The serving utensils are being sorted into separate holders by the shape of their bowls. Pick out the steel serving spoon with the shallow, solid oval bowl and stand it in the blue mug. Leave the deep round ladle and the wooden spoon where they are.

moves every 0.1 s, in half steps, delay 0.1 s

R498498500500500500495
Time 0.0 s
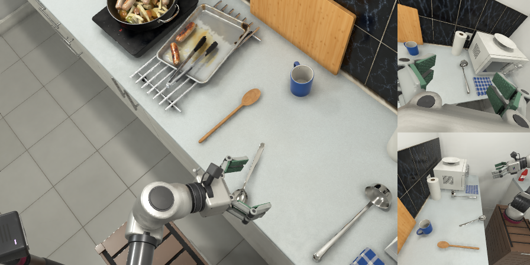C563 R493735329582550528536494407112

R497508511495498505500
R497522528487494514485
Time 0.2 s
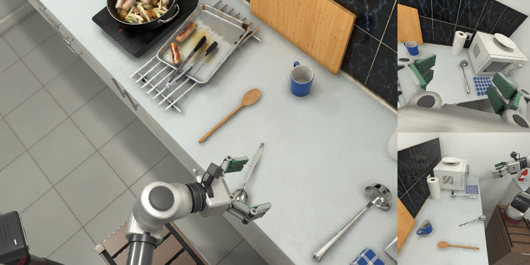C563 R493735329582551528536494407112

R498546550476490527500
R499568568466486537482
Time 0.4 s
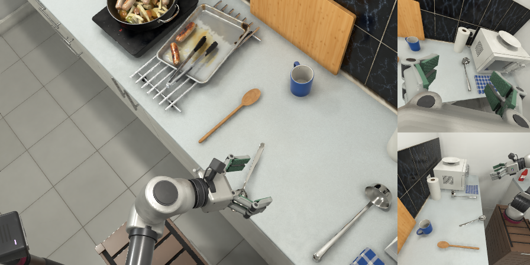C563 R493738332578557527539491408099

R497582579459482543500
R497588577458482546488
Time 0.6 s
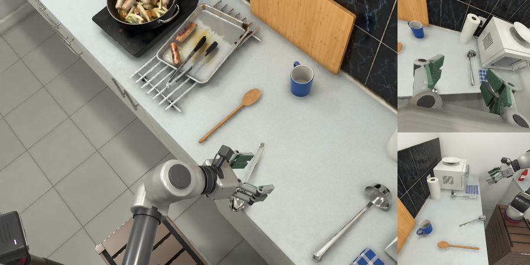C563 R494746340567571523545486412087

R498590573458482546500
R499594570458482548489
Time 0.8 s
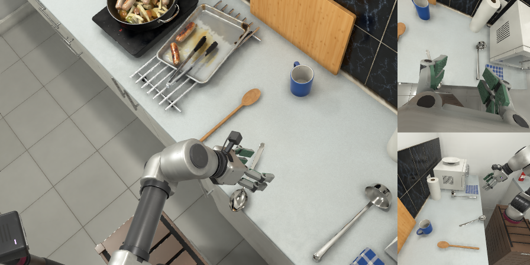C563 R494756347553583515553481417077

R500596566458482548500
R499596562458482546488
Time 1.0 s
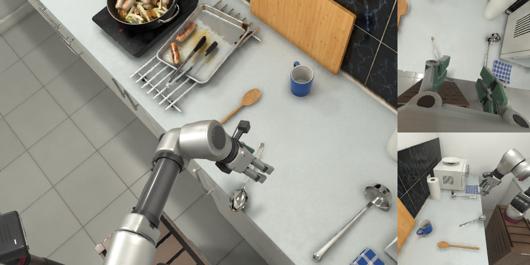C563 R494766354538592505561479424067

R498598558458482546500
R497600554458482546490
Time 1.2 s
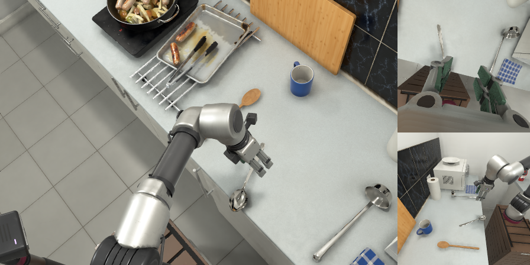C563 R494776360523597493569479431056

R498602550458482546500
R497604546458482546500
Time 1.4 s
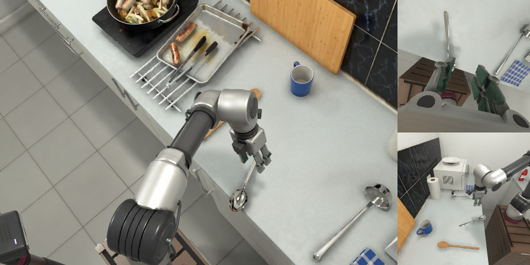C563 R494786366508598479577481439048

R498606540458482548500
R496608532458482548500
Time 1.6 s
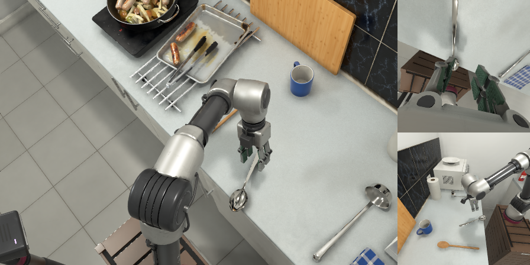C563 R494797370494593465583485446048

R495602522461484543500
R495590514466486535500
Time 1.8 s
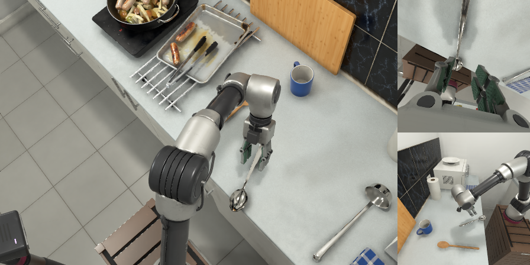C563 R494808373481585451588492453048

R495570505477490524500
R494550501489496513500
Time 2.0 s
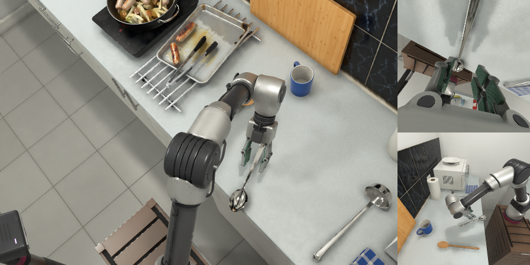C563 R493817375474576441591498458048

R496528499
R498514499
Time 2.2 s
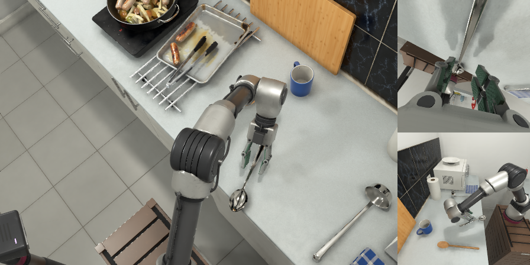C563 R493822375472573438591500459048

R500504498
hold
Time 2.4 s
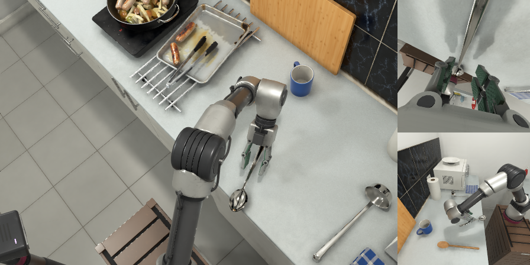C563 R493823375472574438591500459048

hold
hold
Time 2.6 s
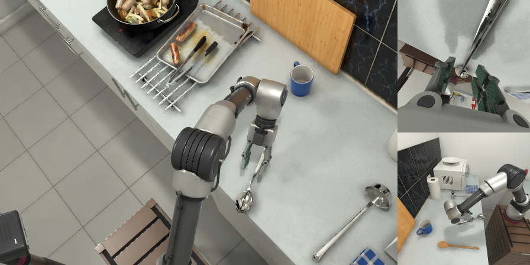C563 R493823375472574439591500459048

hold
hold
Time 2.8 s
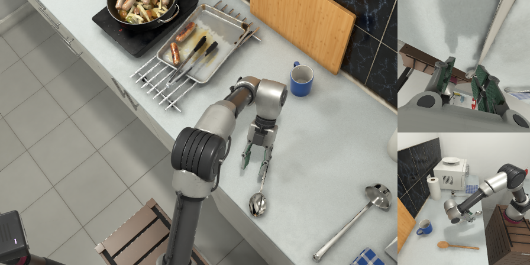C563 R493823375472574439591500459048

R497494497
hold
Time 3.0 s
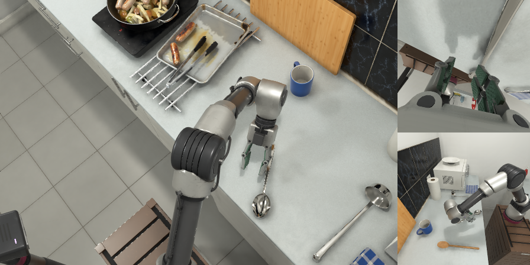C563 R493823375472574439591500459048

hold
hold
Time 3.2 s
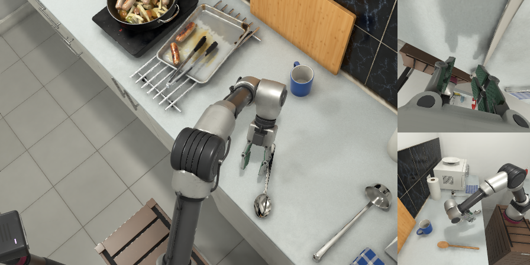C563 R493823375472574439591500459048

R510492498500494500500
R522486497500488500500
R538486495500482500500
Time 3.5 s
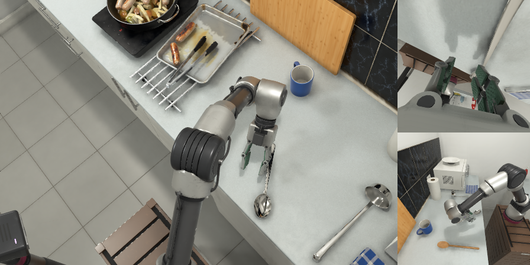C563 R493823375473574438592500460048

R546492493502478500500
R539502492502480500500
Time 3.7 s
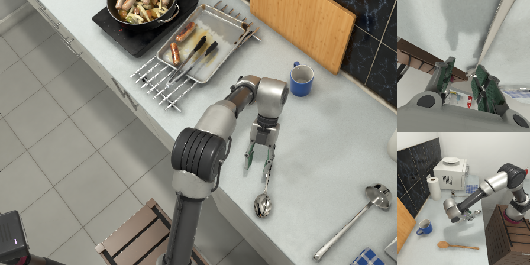C563 R497821374476574437594500465048

R525510494500484500500
R513510495
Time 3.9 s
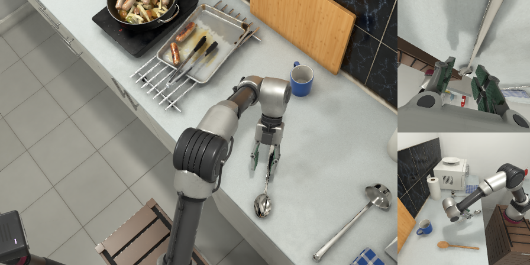C563 R501822374481574436596501472048

R505506497
hold
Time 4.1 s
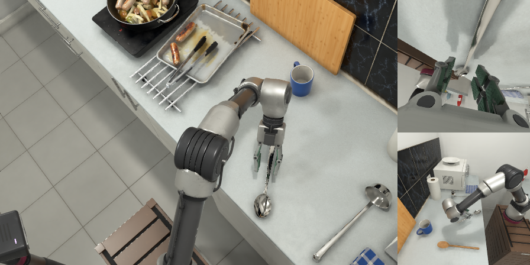C563 R503823373483574435597501476048

hold
hold
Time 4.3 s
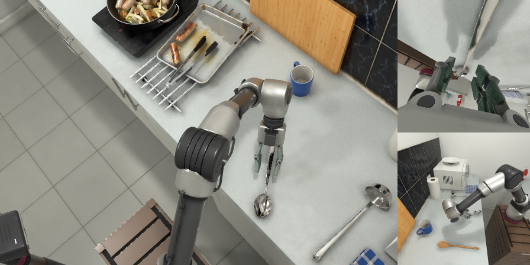C563 R503824373483574435597501476048

R499498496
R499504496501500498500
R500506494
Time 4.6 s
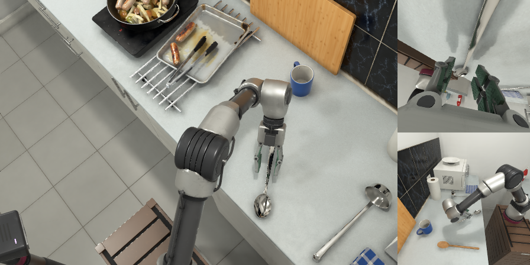C563 R503824373483574435597500476048

R500508494
R500508494
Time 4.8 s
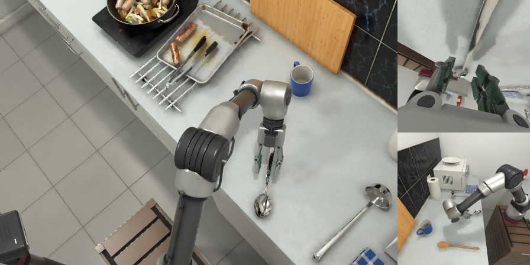C563 R503825372484574435597500476048

R500510494
R501508496
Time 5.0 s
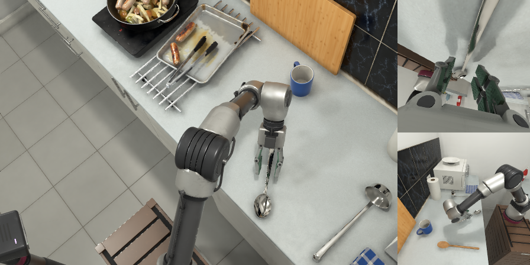C563 R504826372484574435597500476048

R499508496
R498510499
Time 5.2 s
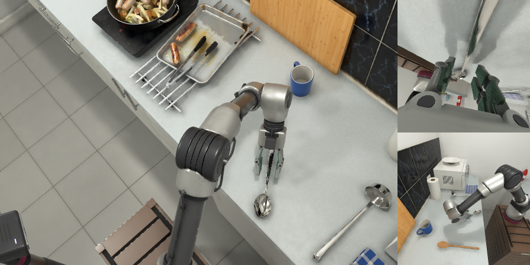C563 R504827372484575435597500476048

R498510499
R500510500
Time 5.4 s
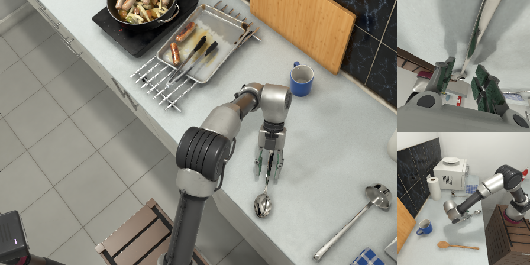C563 R504829372484574435597500476048

R500508498
R500510498
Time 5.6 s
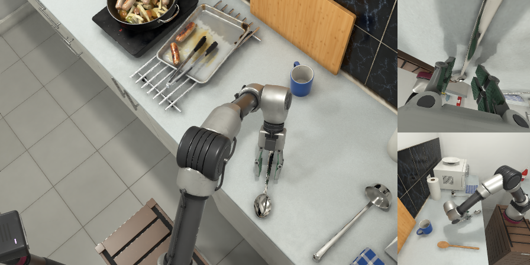C563 R504830372484574435597500476048

R500510498
R500510498
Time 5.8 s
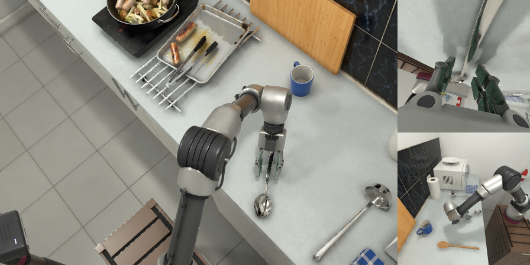C563 R504831372484574435597500476048

R498508499
R498508499
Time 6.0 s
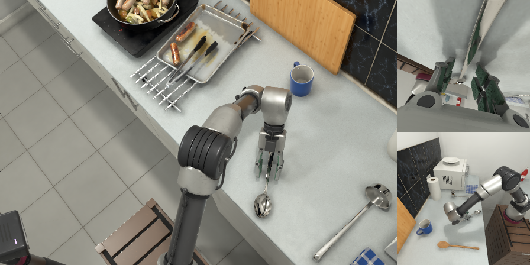C563 R504832372484574435597500476048

R500510498
R500498498
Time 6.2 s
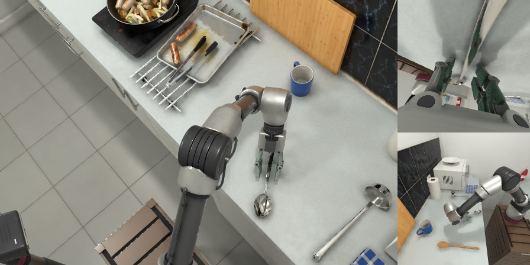C563 R504833372484574435597500476048

hold
hold
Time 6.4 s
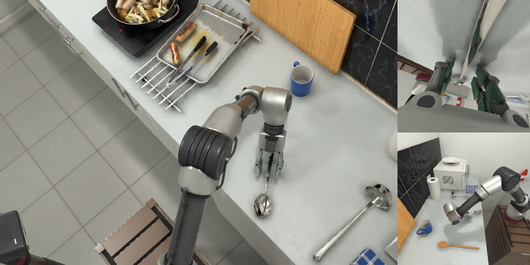C563 R504833372484574435597500476048

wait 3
R498496499502500500490
R498496499502500500490
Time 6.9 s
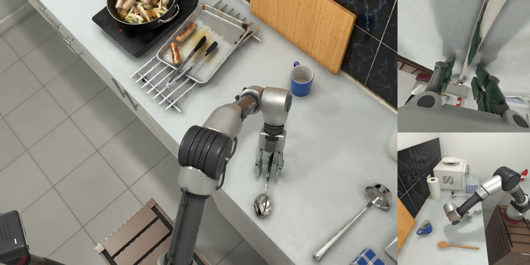C563 R504833372484575435597500476048

R500494498500500500490
R500496498500500500460
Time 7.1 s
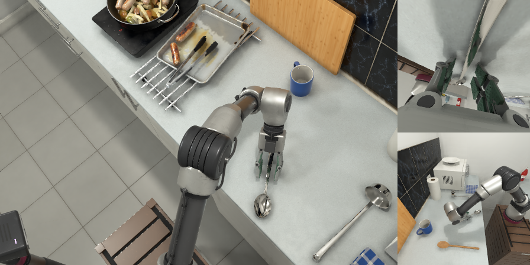C563 R504833372484575436597500476040

R500496500500500500462
hold
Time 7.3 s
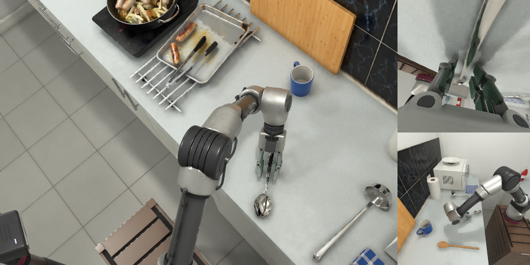C563 R504832372484575436597500476037

hold
hold
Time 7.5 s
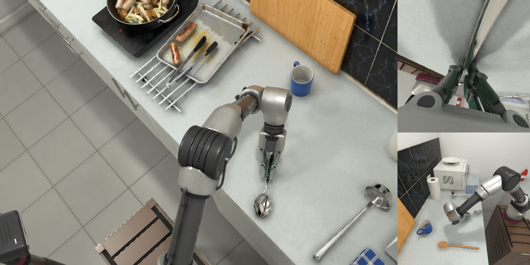C563 R504832372484575436597500476011

hold
hold
hold
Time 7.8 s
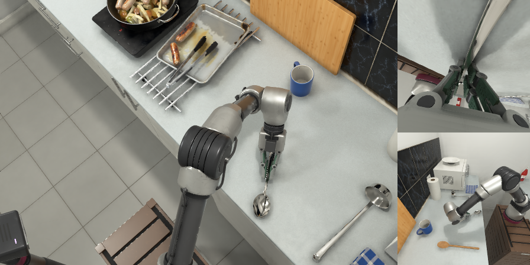C563 R504832372484575436597500476011

R498484499
R500464498
R500434502498500492500
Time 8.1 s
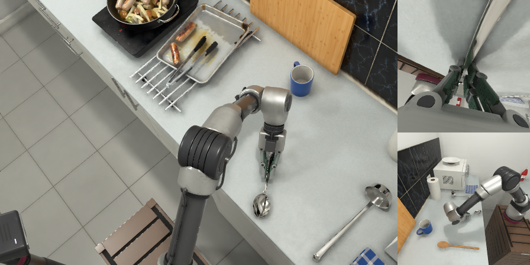C563 R504832372484575436597500476011

R504410507496500484500
R508394516496502466500
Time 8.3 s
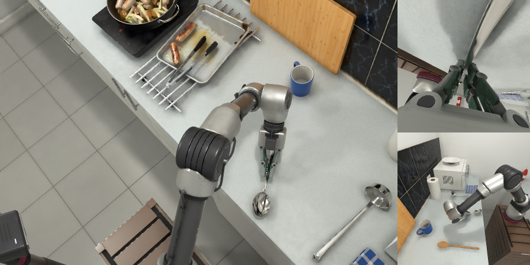C563 R504826372485575436597498476011

R513390526496502451500
R516390537502502442500
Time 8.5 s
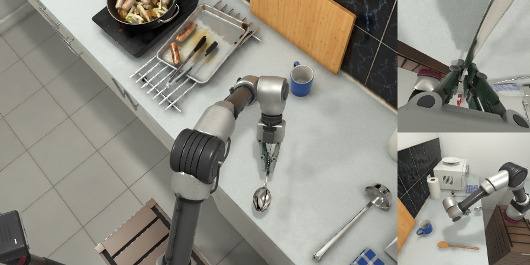C563 R505816374492575435596489475011

R519392545508502440500
R526398553516504440500
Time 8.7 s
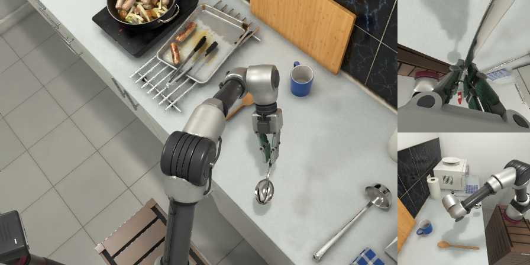C563 R507805377507575435592470475011

R530404561521504443500
R532412570528502446500
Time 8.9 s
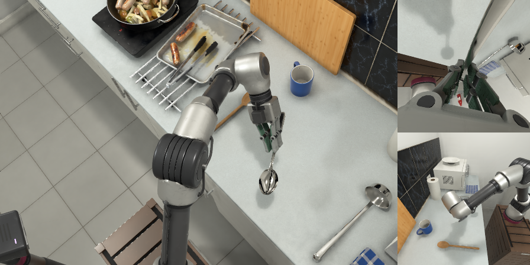C563 R509795383522576438584453472011

R533418576534502448500
R535426584542502452500
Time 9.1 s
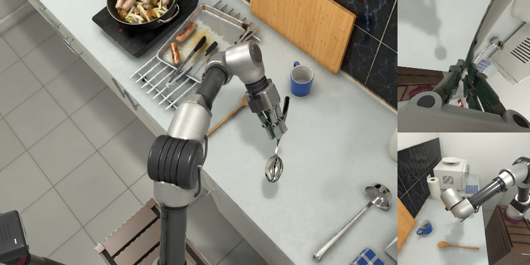C563 R513786390535575445573441466011

R538432587547502457500
R542440593551502465500
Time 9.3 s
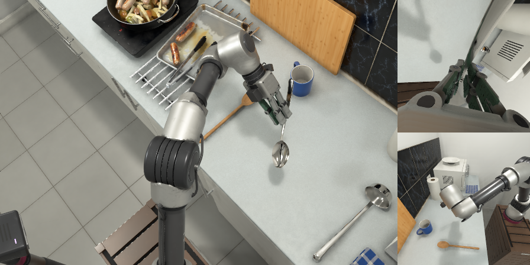C563 R516779398547575454562435457011

R543446598554500470500
R544456602558500477500
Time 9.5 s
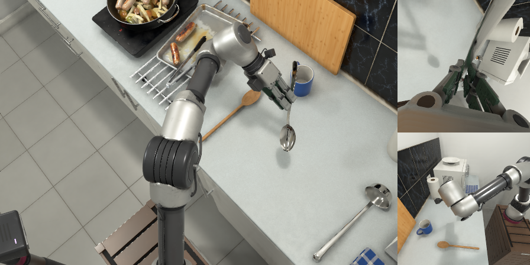C563 R520773408556576467553436445011

R543464605562500483500
R543474607564500490500
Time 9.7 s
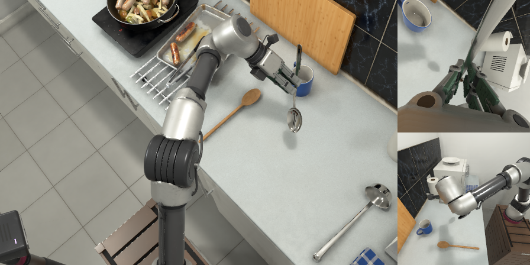C563 R525768418563576481548443433011

R544484609561500497500
R543496605559500506500
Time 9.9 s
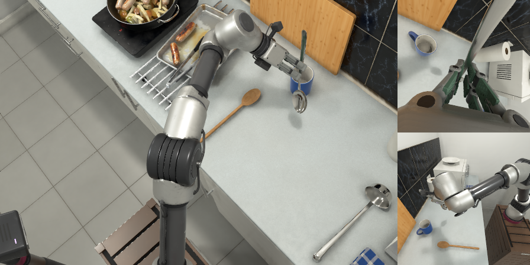C563 R529766429565576496545457422011

R538504596554500509500
R531508575544500512500
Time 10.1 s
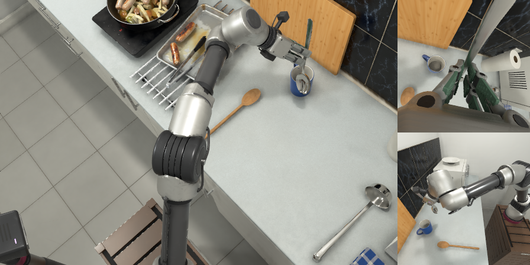C563 R534766439564576511545474415011

R522512554533500510500
R512508532520500507500
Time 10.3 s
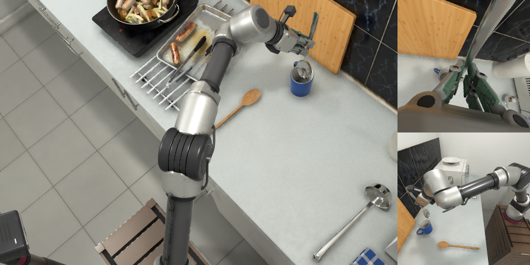C563 R537767448561576522545489412011

R506506517511498503500
hold
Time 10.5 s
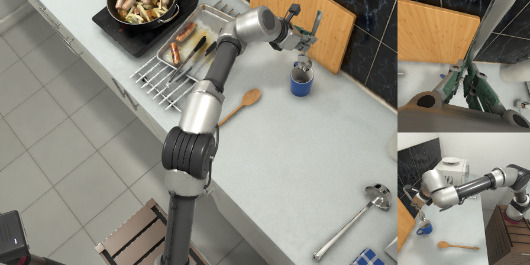C563 R539768452559575528545498411011

hold
hold
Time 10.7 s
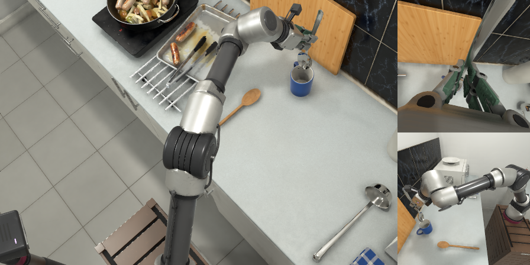C563 R539769452559575530546500411011

R492508494501500498500
R487518489503500495500
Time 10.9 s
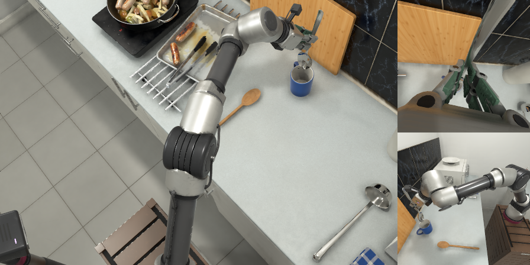C563 R539769452559575530546500411011

R477532481506502490500
R473542476505502488500
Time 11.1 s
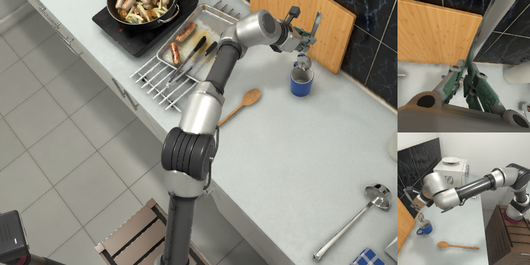C563 R538771452560574531546500411011

R472552480507500488500
R478556485507498488500
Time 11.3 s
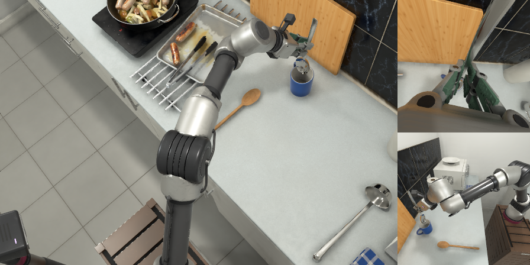C563 R536775450563570532545500411011

R478560487507498488500
R478558487507500486500
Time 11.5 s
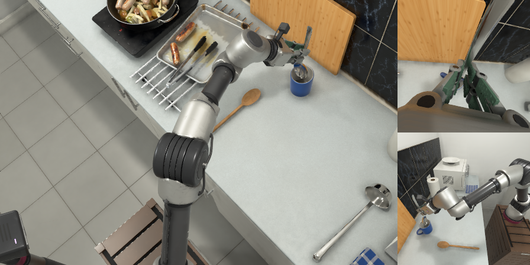C563 R533781448566567534545500411011

R478558487509500487500
R479558489507500488500
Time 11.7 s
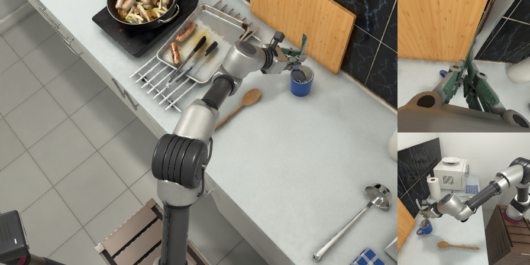C563 R531787447569563535546500411011

R483548490506498490500
R486534493504498493500
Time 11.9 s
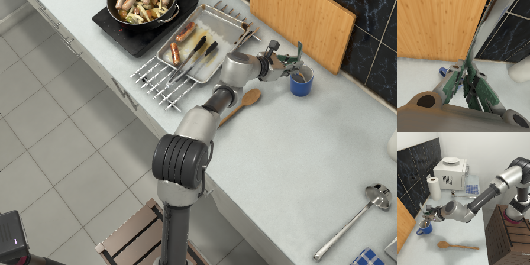C563 R529793446572558537545500411011

R492514494
hold
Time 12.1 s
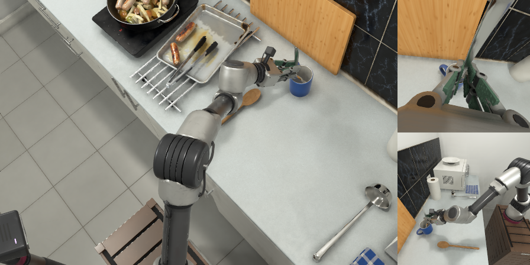C563 R528798445574556538546500411011

hold
R500496498500500502500
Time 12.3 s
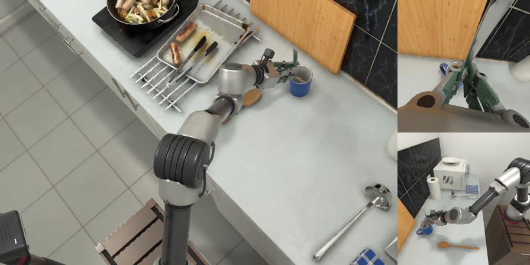C563 R527799445574555538546500411011

hold
hold
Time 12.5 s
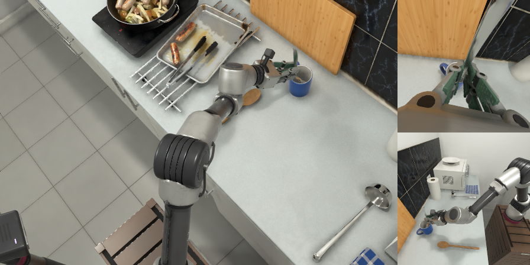C563 R527798445574556538546500411011

R498498499
R498500499
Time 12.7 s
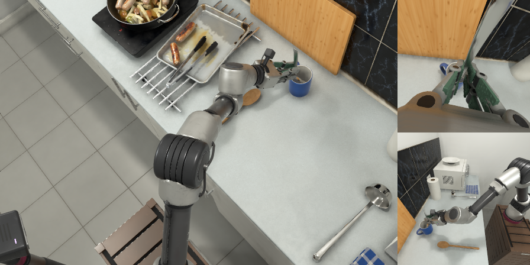C563 R527799445574556538546500411011

R498504499
R500506498
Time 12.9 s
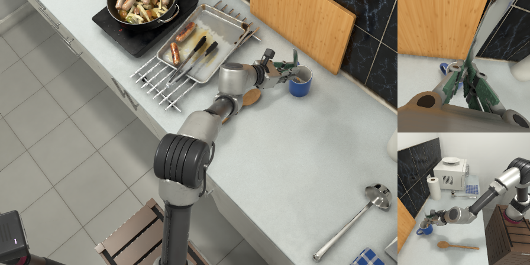C563 R527799445574556538546500411011

R499506496502500500500
R499506496
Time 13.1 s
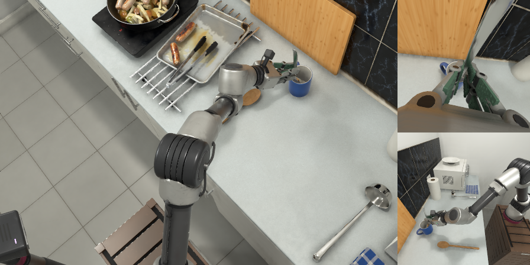C563 R527800445574556538546500411011

R500506498
R500506498
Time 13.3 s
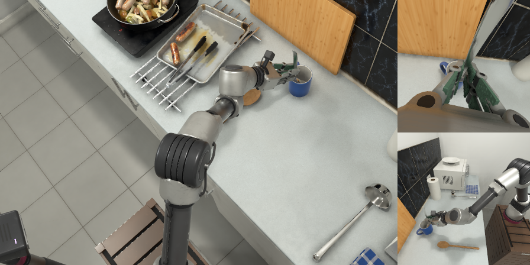C563 R527801445574555538546501411011

R500506498
R500496498
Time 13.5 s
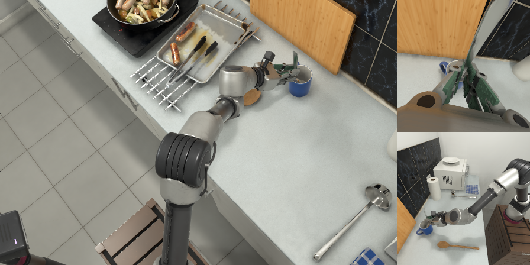C563 R527802445574555538546501411011

R500496498
hold
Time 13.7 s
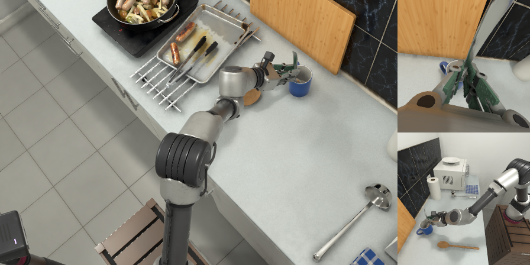C563 R527802445574555539546501411011

hold
hold
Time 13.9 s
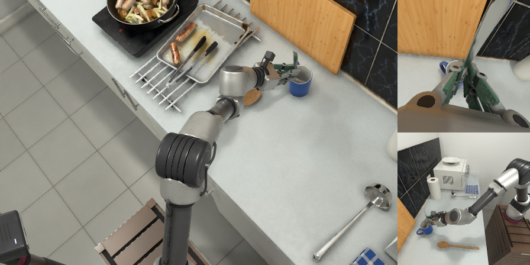C563 R527801445574555538546501411011

hold
R498496499500500500521
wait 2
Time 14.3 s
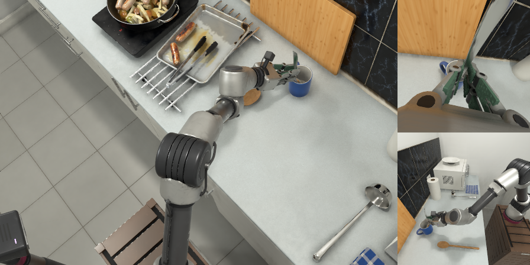C563 R527801445574555538546500411011

hold
hold
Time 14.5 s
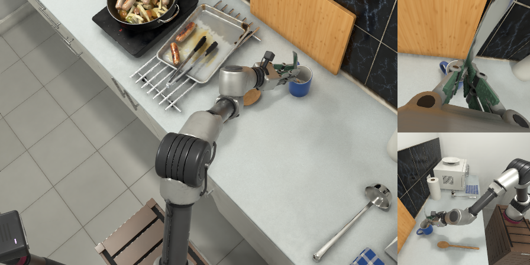C563 R527801445574555538546500411016

hold
R495494495498500500506
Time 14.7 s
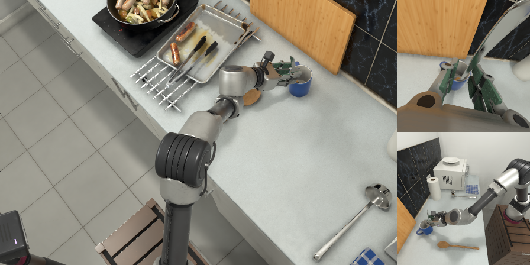C563 R527801445574555538546500411032

R483486488497500505500
R466474480496500507513
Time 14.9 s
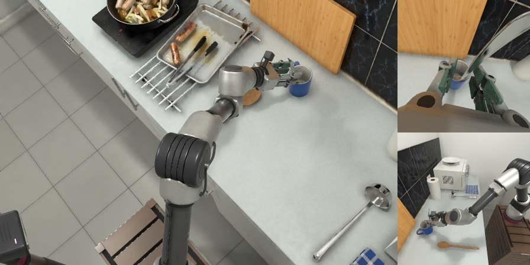C563 R527801445574556538546500411038

R450460471495500512500
R440454466491500515515
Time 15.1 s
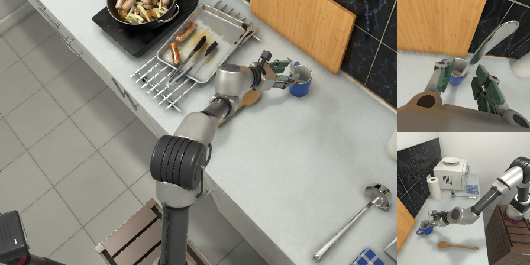C563 R523799443572559537546500411051

R435450463492500516500
R433450463490500517515
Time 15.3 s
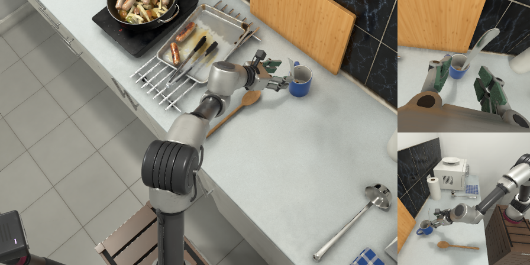C563 R517794439569563536546500411063

R433450463490500517500
R438454466489500515508
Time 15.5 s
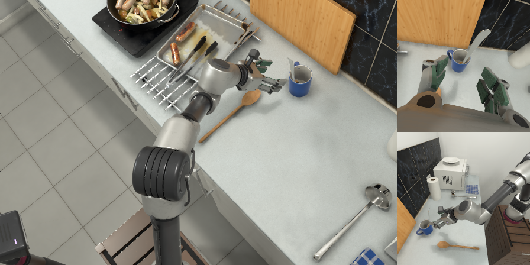C563 R510789436565568534546500411076

R450464471493500512500
R464474480494500510500
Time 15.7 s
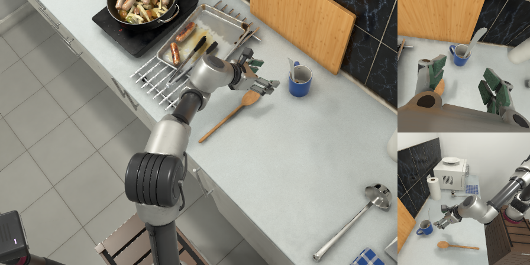C563 R504785433562572532547500412082

hold
R495492495
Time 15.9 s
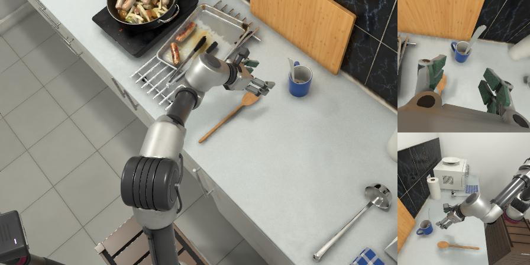C563 R501783431559574532547500412082

hold
hold
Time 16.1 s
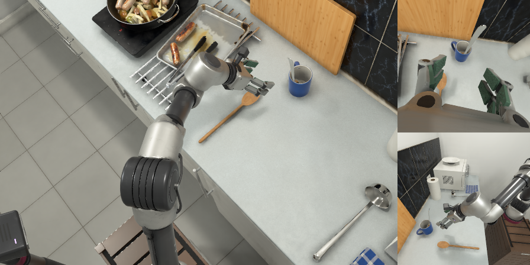C563 R501783431559574531547500412082

hold
hold
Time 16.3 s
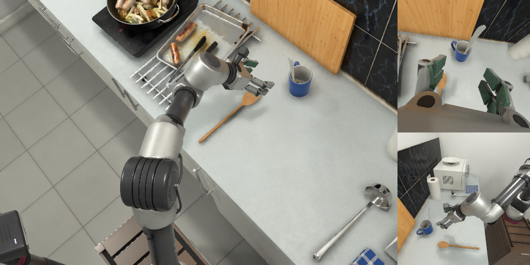C563 R501783431559574531547500412082

hold
hold
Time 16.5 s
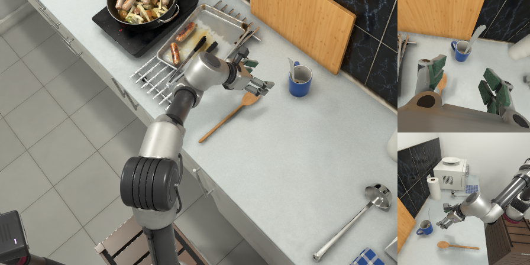C563 R501783431559574531547500412082

hold
hold
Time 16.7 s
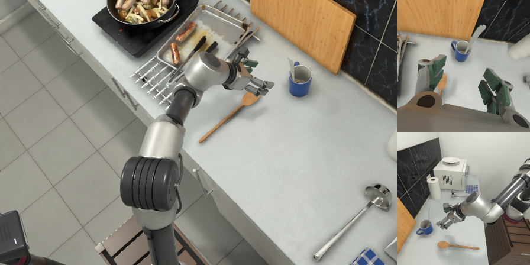C563 R501783431559574531547500412082

done
